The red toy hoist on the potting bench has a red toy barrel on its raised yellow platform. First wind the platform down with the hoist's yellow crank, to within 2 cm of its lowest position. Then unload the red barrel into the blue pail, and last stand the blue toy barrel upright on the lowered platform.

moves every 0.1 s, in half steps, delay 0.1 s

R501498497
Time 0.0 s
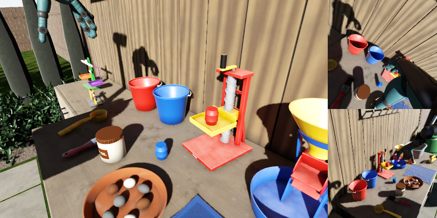C527 R434512380500600500580500560096t515488623i521606624m504606625r487607622l472604602e379423288

Rt507504501i500503499m500501500
Rt537527501i501509496m500509499r500504499
R499500496t558557487i503525486m500522495r499513495l497504497
Rt551582467i505530479m500539482r497528485l494509493
Rt511588453i505530475m500536479r496531480l490516486
Rt486562463i503516485r496522484l491516485
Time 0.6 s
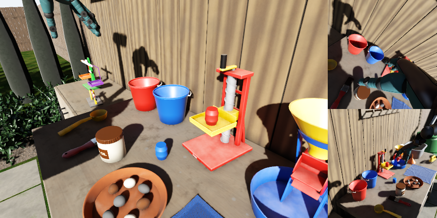C527 R434512380500600500580500560074t574539612i524627613m504630620r486621616l470606601e379423288

Rt479532481i501505495r498509492l494508492
Rt489510495i500492506m501499501
Rt496497506i498450520m501475517r500487510l499499500
Rt496483516i495412497m501418517r503439520l502475513
Rt486473521i495416459m501394476r506402491l511434504
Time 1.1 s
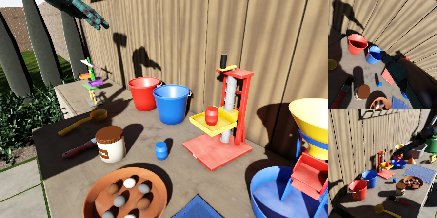C527 R433512380500600500580500560021t559600578i526626614m504646609r483640603l462617593e379423288

Rt477472518i497452445m501420445r507414450l516423471
Rt480481510i499488465m501468445r503457439l512449450
R501498497t490490504l507484461
Rt496495501i500500495m500500491l503500486
Rt499497502i500501496l501501495
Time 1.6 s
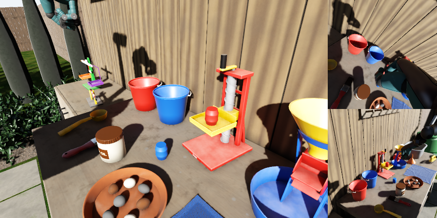C527 R433512380500600500580500560000t536568602i521541568m506540567r490538561l478536560e379423288

R524502495502500499500t499498501l500502497
R562508494503502497500t500499500l500501497
R600512492504504494500
R622516495503504492500
R630516494505504492500
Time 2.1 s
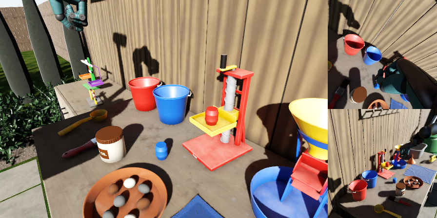C527 R442513379502600501581498559000t535565602i521542564m506540564r490538559l478538555e382423291

R630518494505504492500
R629516492505504492500
R631516491505504492500
R631516491507506491500
R631516491507506491500
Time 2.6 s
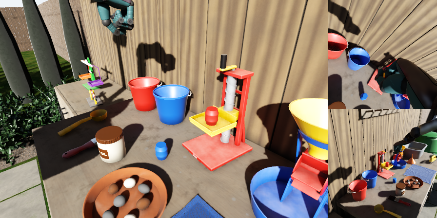C527 R471517379507600504582492556000t535565602i521542564m506540564r490538559l478538555e397425299

R629516492505504492500
R629516492505504492500
R629516492505504492500
R630516494507506491500
R630516494507506491500
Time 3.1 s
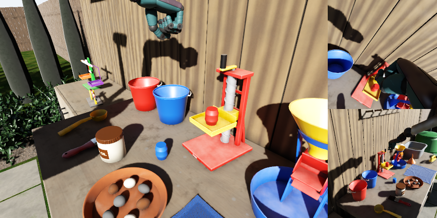C527 R498521379512599508583486553000t535565602i521542564m506540564r490538559l478538555e415432304

R630516494505504490500
R626516493505504490500
R619516493505504492500
R590512494e562552496
R549506494503502497500e537532495
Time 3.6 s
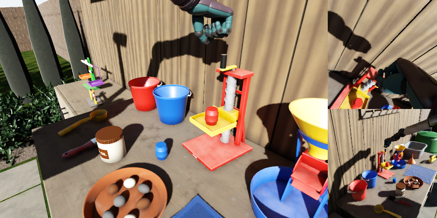C527 R529525378519598511584478549000t535565602i521542564m506540564r490538559l478538555e434444306

Re514512497
hold
hold
R498498501
hold
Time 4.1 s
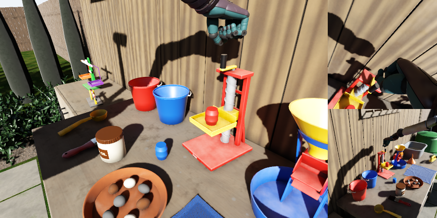C527 R536526377520597512584476548000t535565602i521542564m506540564r490538559l478538555e438448305

R497502499
R497520499
R498540501
R500550500
R500548500
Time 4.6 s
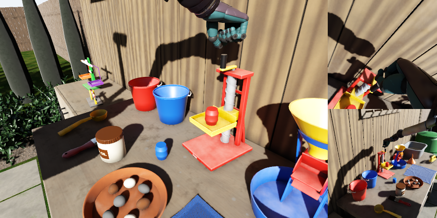C527 R536529378521597512584476548000t535565602i521542564m506540564r490538559l478538555e439449307

R499538498
R497528499
R497522497
hold
Rm500500501
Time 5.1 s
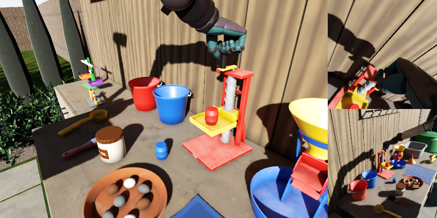C527 R536535378521597513584475548000t535565602i521542563m506540563r490538559l478538555e440451309

hold
Ri500499502
R494522500
R487520518
R483520539498500501500m500500502
R487520556i500499503
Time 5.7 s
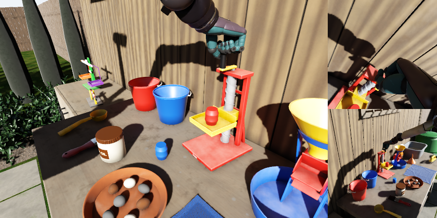C527 R536535379521597513584475548000t535565602i521542562m505540563r490538559l478538555e440451310

R499520560
R517520556
R531520548
R545520539m500499502
R553518527i499499502m500499503
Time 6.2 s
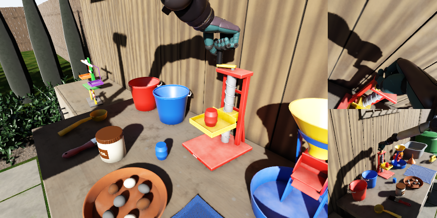C527 R537535390522597513584475548000t535565602i521542563m505540563r490538559l478538555e441457318

R559518510
R560518495m500500503
R558520478
R552520463
R542520448
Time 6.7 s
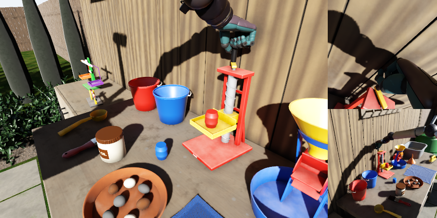C527 R550535394521597512584475548000t535565602i520541563m505540564r490538559l478538555e450469319

R529520436
R510520430i500500502
R493520430
R476520432i501500502e495462446
R462520439m500500501
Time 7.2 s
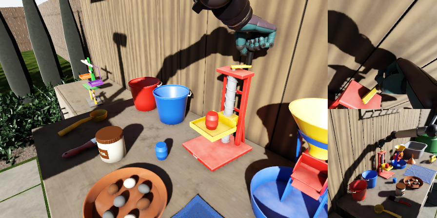C527 R556535382522597512584475548000t535565602i520542563m505540565r490538559l478538555e453469311

R447520450m500501500
R438520461
R430520479
R433520491i500499501m501500501
R452520499i499498501m501499501
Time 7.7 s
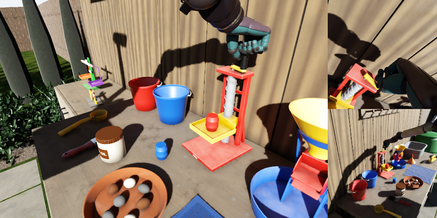C527 R546535373522597513584474548000t535565602i521542564m505541564r490538559l478538555e447457304

R475520497
R490520495
Ri500499500
hold
Rm499499501
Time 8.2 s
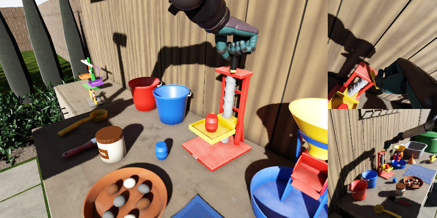C527 R541535373522597513584475548000t535565602i520541564m506540564r490538559l478538555e443453305

hold
hold
hold
hold
hold
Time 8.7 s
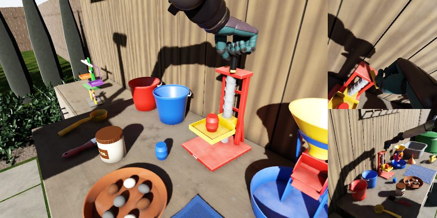C527 R541535373522597513584475548000t535565602i521541563m505540564r490538559l478538555e443453305

hold
Ri500501500
hold
R485520501m500501500
R466520511
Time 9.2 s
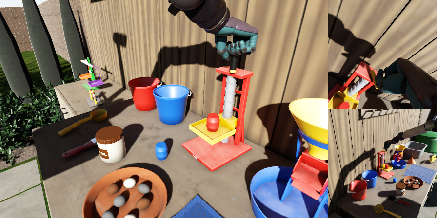C527 R541535373522597513584475548000t535565602i521542563m505540564r490538559l478538555e443453305

R453520524i500499501
R453518539m500499501
R463518550
R478520560
R495520562
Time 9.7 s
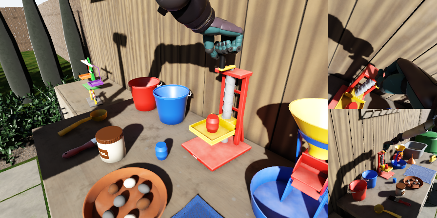C527 R534535379522597513584475548000t535565602i521542564m505540563r490538559l478538555e438450312

R514520561m501500502
R531520554i500499501
R544518548
R554518535m500500502
R561518520
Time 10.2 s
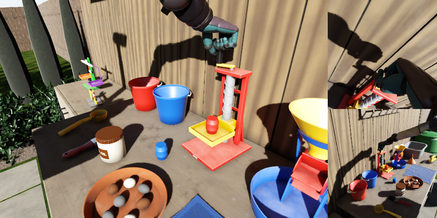C527 R537535392522597513584475548000t535565602i521542563m506540563r490538559l478538555e441457320

R563520504m499500503
R562520489
R556520473m500501503
R548520456
R535520444
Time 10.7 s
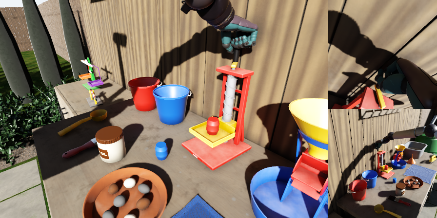C527 R551535393522597513584475548000t535565602i521542563m505540564r490538559l478538555e450469319

R520520435
R502520433
R487520430
R469520435m500500501
R455520442
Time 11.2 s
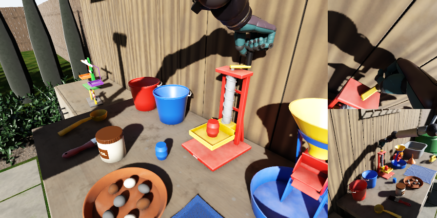C527 R555535381522597513584475548000t535565602i521542563m506541565r490538559l478538555e452468311

R454520457
R469520473
hold
Ri500499502m500499500
R497520493
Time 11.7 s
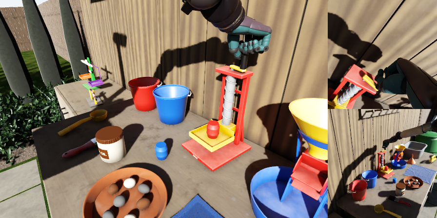C527 R549535374522597513584475548000t535565602i521542563m506541565r490538559l478538555e448459306

hold
R484520491i499499503
R463520488
R443520491
R432520502
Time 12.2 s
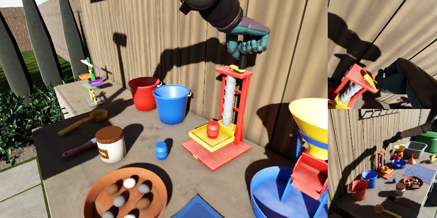C527 R547535374522597512584475548000t535565602i520542563m505540564r490538559l478538555e446457306

R435520516
R442520528i500499502
R454520543
R467520555
R485520561i500499501m500501501
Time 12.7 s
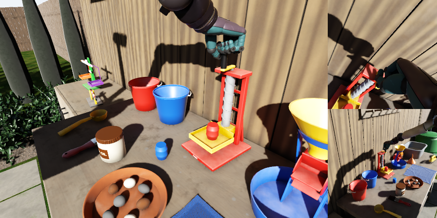C527 R535535378522597513584475548000t535565602i520542564m505540563r490538559l478538555e438450312

R502520563
R522520558i501500500e525544533
R536520551
R549520539
R557520528
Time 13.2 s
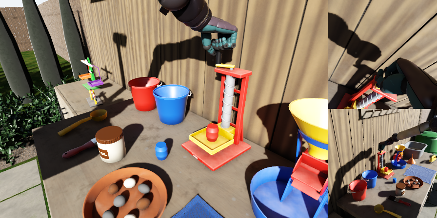C527 R535535391522597513584475548000t535565602i521542564m505541563r490538559l478538555e439455320

R563520513
R561520498m500499502
R559520480
R553520465i499499501
R542518452m500500503
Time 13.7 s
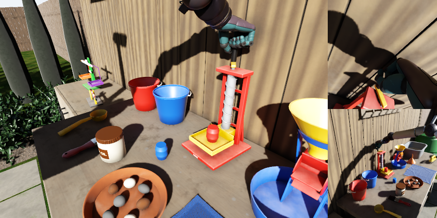C527 R550535394522597513584475548000t535565602i521542563m505540563r490538559l478538555e449468320

R529518442
R511518434
R494520432i500500501
R486520441
R488520462
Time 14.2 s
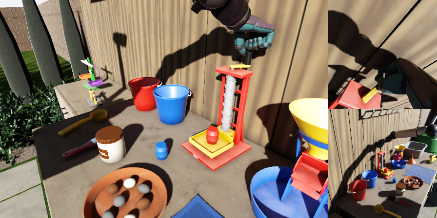C527 R556535385522597512584475548000t535565602i520542563m505540564r490538559l478538555e452468313

hold
Rm500500501
Ri500499502
hold
R498500494
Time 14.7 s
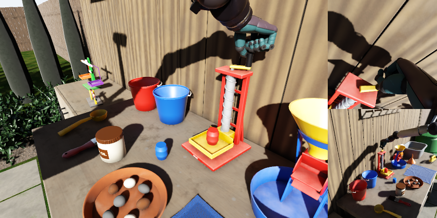C527 R554535379522597512584475548000t535565602i521542562m505540564r490538559l478538555e451466310

R498468494i500499503
R485440493501504502500
R464416490501512502500i500500501m500500499
R430432486501522504500i500501499
R404470483500534506500
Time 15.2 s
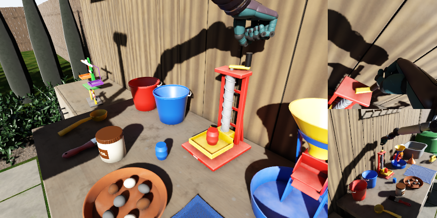C527 R551526378521597511586476545000t535565602i521541564m505540565r490538559l478538555e448460309

R386502477501540508500
R381518474501544508500
R403514475501536508500e410454551
R442508481500522504500e450478527
hold
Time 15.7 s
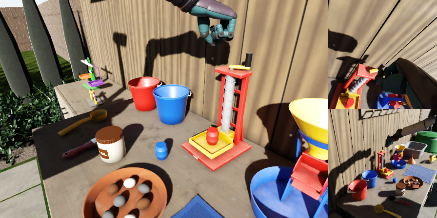C527 R528526374518598507596481519000t535565602i521542563m505540564r490538559l478538555e425443321

R496502495
hold
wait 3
R497498497
hold
hold
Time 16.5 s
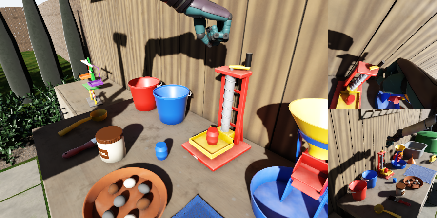C527 R527526373517598506597482517000t535565602i521542563m505540564r490538559l478538555e422442322

hold
Ri500499501
Rt499495506i499495512m500499504
Rt496475518i500500540m500500522r500500501
Rt493449523i503530559m500526552r500501503l501500501
Rt487439516i504567548m501559555l501500502
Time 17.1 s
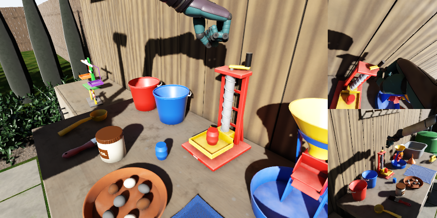C527 R527526373517598506597482517000t535557610i520536577m505538571r490538559l478538555e422442322

Rt486447504i503564522m501558537r500502505l501501504
Rt486469497i501538500m501543511r500501504
Rt492485496i500511497m500520500
Rr500500502
Rm500504499r500501501l500501501
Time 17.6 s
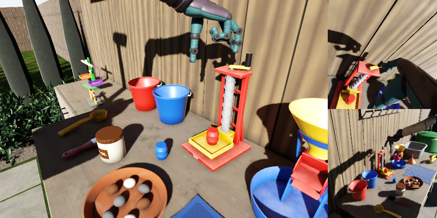C527 R527526373517598506597482517096t516490624i524604625m506603626r490540565l478538559e422442322

R491502493501506502500t499513501i500491500m500491499
R471508479501518504500t499517502i500488501m500488500
R456522469502530506500i500489500m500489500
R455540472502536506500t500505500i500497500m500490500
R465560481501540508500t500503500i500496500m500495500
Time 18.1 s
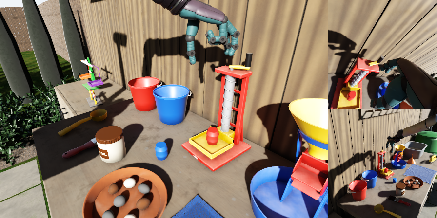C527 R523528370516599505598484509077t515503625i523593626m506595626r490540566l478539560e418441324

R479578489501540508500m500495500
R488592496501540508500t500507500m500498500
R496602501501540508500t500501500
R500606506501542508500t500506500i500497500m500496500
R505608509501542508500t500497500i500499500m501500500
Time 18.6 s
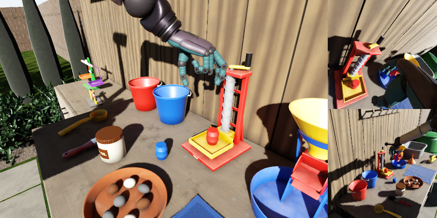C527 R518545368511599502597490478066t515508625i523589626m506589625r490540566l478539560e417449338

R509606512501540508500
R516604513501540508500m500502500
R525594516501540508500
R537582520501540508500
R547568523501538508500
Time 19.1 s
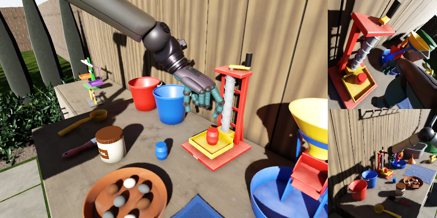C527 R521569371505600500586496449067t515506625i523588626m506588625r490540566l478539560e426470350

R552560525502534506500
R546548521502528506500
R528528513
R512510504
hold
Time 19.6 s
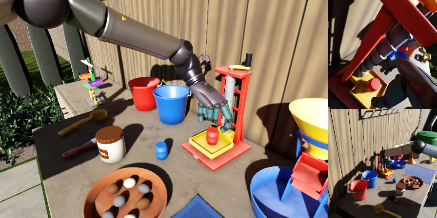C527 R530582376500600500571500430068t515506625i523588626m506588625r490540566l478539560e439495350

hold
hold
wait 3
R500498496
hold
hold
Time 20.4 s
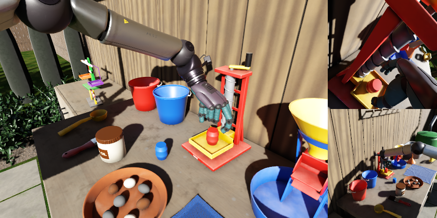C527 R531582376500600500571500430068t515506625i523588626m506588625r490540566l478539560e439496350

hold
R499520496t500502500i500498500m500496500
R498542494t500511500i500489500m500488500
R498554494m500488500
R499546496t500510500i500489500m500488500
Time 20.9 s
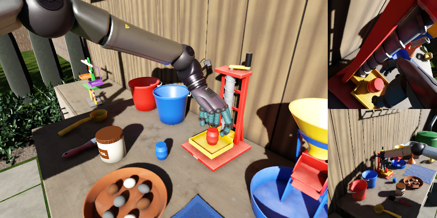C527 R531586376500600500571500430055t515511625i523582626m506581626r490540566l478539560e440498350

R499526498t500509500i500488500m500487500
R497512497t500509500i500487500m500488500
Rt500510500i500493500m500494500
R497500497t500503499i500498499m500498499
Rt501511497i499495498m500495497r500500498l501500498
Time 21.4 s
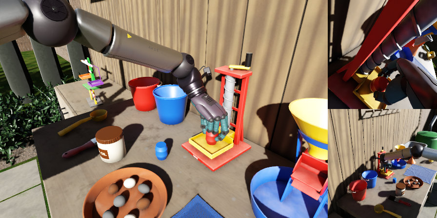C527 R531591376500600500571500430034t515520625i524569626m506568626r490540566l478539560e440503350

Rt501518495i499491497m500491496r500500497
Rt502521495i499490497m500490496l501500497
R499494496t502521495i499489497m500489496r500500497
R499474496r500500497l501500498
R492452497l501501498
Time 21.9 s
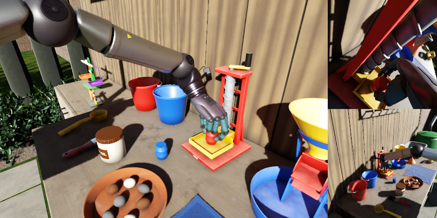C527 R531591376500600500571500430032t515521624i524568625m507568625r490540562l479539556e440503350

R467434497500496500500r500500497l500500498
R439430504500492500500e453396516
R428428529500484500500r500501497l500500498e444400517
R433428560500476500500
R448430584500470500500
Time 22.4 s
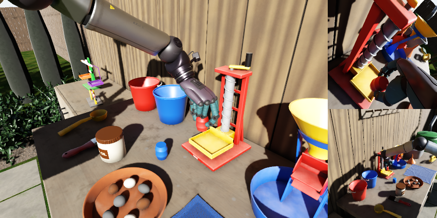C527 R521577379500600501575500434032t515521624i524568625m507568625r490541558l479540553e433485352

R459432595500468500500r500501498l500501498
R463438601500468500500
R463444606500466500500
R460454609500464500500m499490497r499502499l500501499
R456462611500462500500
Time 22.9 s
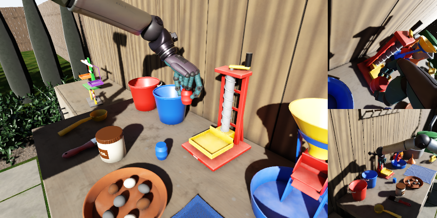C527 R512564401500600500589500455032t515521624i524568625m507568625r490542556l478541551e424478356

R452474612500460500500
R450486611500460500500
R448496605500460500500
R452502593502464499500
R466504562502476499500
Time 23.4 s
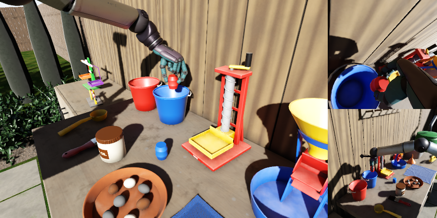C527 R501560426500600499599500484032t515521624i524568625m506568625r489543556l478542551e420483360

hold
hold
hold
hold
R500526494
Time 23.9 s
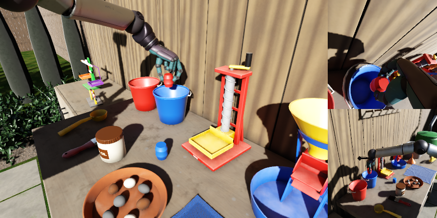C527 R498561432500600500600500491032t515521624i524568625m506568625r489543556l478542551e419485362

R500558494
R500594494
R500612496
R499618496
R499612496
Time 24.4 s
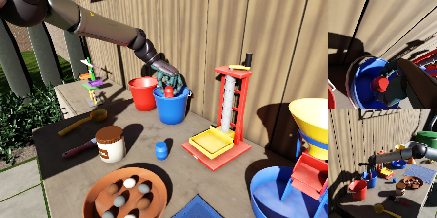C527 R499577431500600500600500491032t515521624i524568625m506568625r489543556l478542551e420493364

R499594496
R499572496
R499552496
R499536496
R500520496
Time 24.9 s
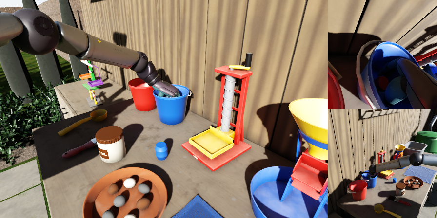C527 R498595431500600500600500491032t515521624i524568625m506568625r489543556l478542551e421508365

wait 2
R499498496
hold
Rt501516497i499492499m500492498
R499496496t500505499i499497499m500497499
R499494496t500499500i500501500m500501500
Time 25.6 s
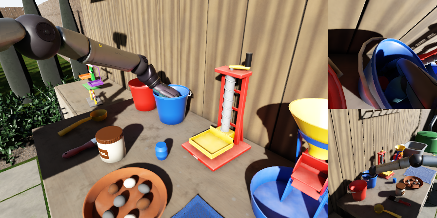C527 R499597431500600500600500491032t515521624i524568625m506568625r489543556l478542551e422511364

Rt500497500i500503500m500503500
R499492496t500496500i500505500m500505500
Rt500490500i500513500m500514500r500498504l501498504
R499488496t500493500i500511500m500511500r500499503l500499503
R499470496t500497500i500507500r500498507l501498506
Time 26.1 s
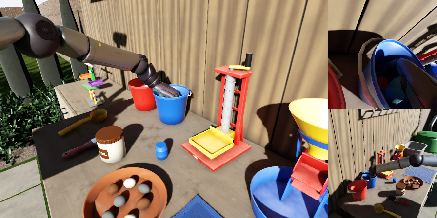C527 R499597431500600500600500491045t515515624i524574626m506574626r490543556l478541551e422510365

R499444496r500499504l500499503
R499412496r500500504
R498388494t500501500r500500502l500500502
R498374488r500500502l501500502
R495376474r500500502
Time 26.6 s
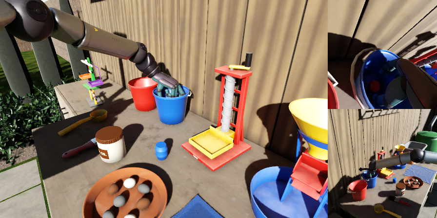C527 R499583431500600500600500491055t515512624i524581626m506582626r490541563l478539557e420499365

R490402440r500500502l501500502
R484436406e473372463
R478476380r500499501
R475506371500502500500
R476528368498504501500
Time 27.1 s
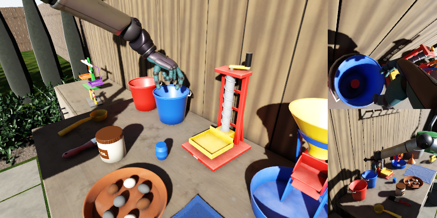C527 R496565418501600501600499491054t515512624i524581626m506582626r490541566l479539560e415472359

R478540369
R482548372499504503500
R484554373501506502500
R484558378500506500500
R482564383500506500500
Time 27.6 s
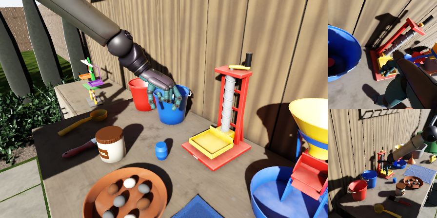C527 R492574390500600500599500488054t515512624i524581626m506582626r490540566l479539560e410462354

R483568398
R486570418500504500500
R492550450
hold
R500504489
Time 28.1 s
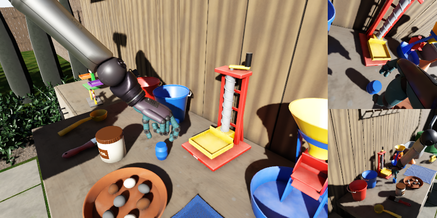C527 R489588370500600500599500485054t515512624i524581626m506582626r490540566l479539560e407467359

hold
hold
R499522498t500506500i500494500m500493500
R499544498t500512500i500488500m500487500
R499554498t500512500i500488500m500487500
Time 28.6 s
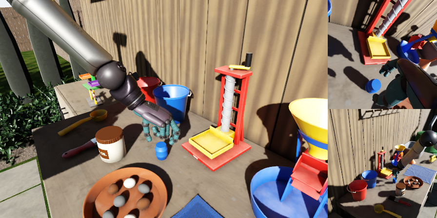C527 R489589369500600500599500485052t515513624i524580626m506581626r490540566l479539560e407468360

R499544498t500511500i500488500m500489500
R499526498t500503500i500494500
Rt501504499i499498499m500497498
Rt501513497i498496498m500494497r500500497l500500498
Rt502522494i498493497m500491496
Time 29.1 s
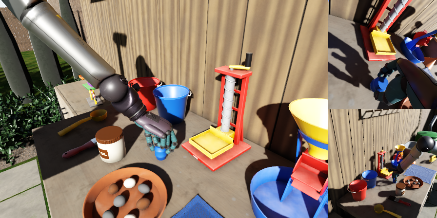C527 R489598369500600500599500485034t515520625i525569626m506569626r490540566l479539560e408476364

Ri499491498r500500497l501500497
Rt502522495i499490498m500489497r500500497l501501497
hold
R501496497r500500497l501500498
R501478497m500489496r500501497l500500498
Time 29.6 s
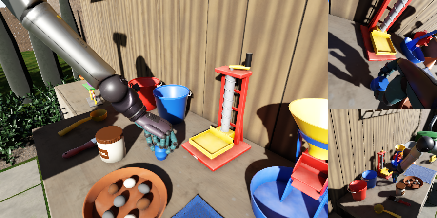C527 R489598369500600500599500485032t515522624i524569625m506569626r490540561l479540555e408476364

R506458498
R532442501500502500500r500501497l500500498
R562438505500506500500
R593444508500508500500r500501498l500501498e579474444
R608454508500508500500
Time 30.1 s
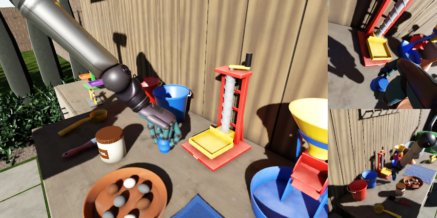C527 R494590370500600500599500484032t515522625i524569625m506569626r490541558l479540553e411470359

R617464509500506500500
R617474509500506500500r500501499l500501499
R612490507500508500500
R600502505502512499500
R566506501
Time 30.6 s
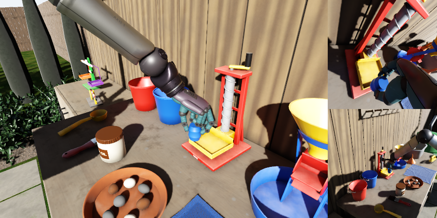C527 R516583372500600499598500479032t515522625i524569625m506569626r490542556l478541551e430472348

R532504499
hold
hold
hold
hold
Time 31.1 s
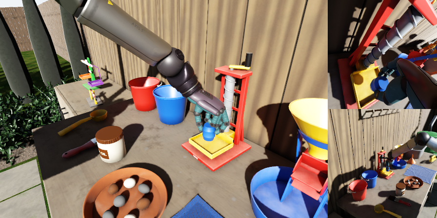C527 R527584373500600500597500474032t515522625i524569625m506569626r490543556l478542551e436478346

R499498498
R499508498
R500524500
R500536500
R499536498
R499526498
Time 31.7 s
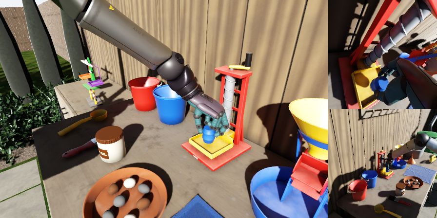C527 R527588373500600500597500474032t515522625i524569625m506569626r490543556l478542551e436481347

hold
hold
hold
Rt501516496i499493498m500492497
R499498496t500505499i500498499m500497499
R499496496t500499500i500501500m500501500
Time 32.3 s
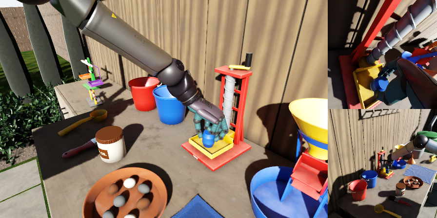C527 R527591373500600500597500474032t515522624i525569625m506569626r490543556l478542551e437483348

R499494496t500497500i500503500m500503500
R499492498t500495500i500505500m500505500
R499488498t500486500i500516500m500516500r500500503l501499504
R499472498t500489500i499513500m500513500r500499504l500499503
R497450497t500494500i499508500m500508500r500498507l501498506
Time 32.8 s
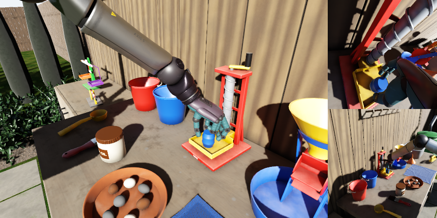C527 R527589373500600500597500474054t515512625i525580626m506580626r490542558l478541553e437483348

R493422494r500499504l500499503
R485400489r499501504l500500503
R465392475r500500502l500500502e465408470
R445396461r500500502
R430408451
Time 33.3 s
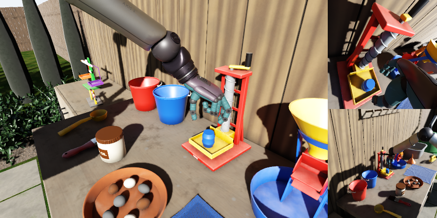C527 R524571371500600500597500474060t515509625i524584625m506585626r490541564l478540558e432469344

R428422450r500499501l501500501
R449450466r500499501
R474476482
R493494492r500500501
hold
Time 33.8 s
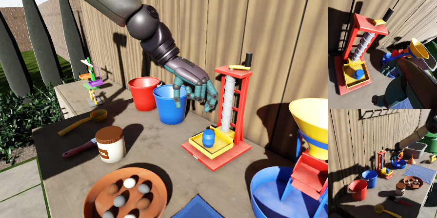C527 R513559364500600500597500474060t515509625i524584625m506585626r490540565l479540559e421453339

R499498496l500499501
hold
hold
hold
hold
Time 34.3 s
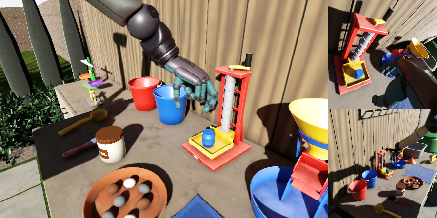C527 R513558364500600500597500474060t515509625i524584625m506585626r490540566l479539560e421452338

hold
hold
hold
hold
hold
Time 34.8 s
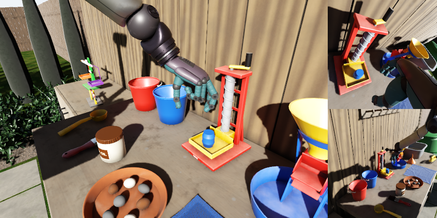C527 R513559364500600500597500474060t515509625i524584625m506585626r490540566l479539560e421452338

done
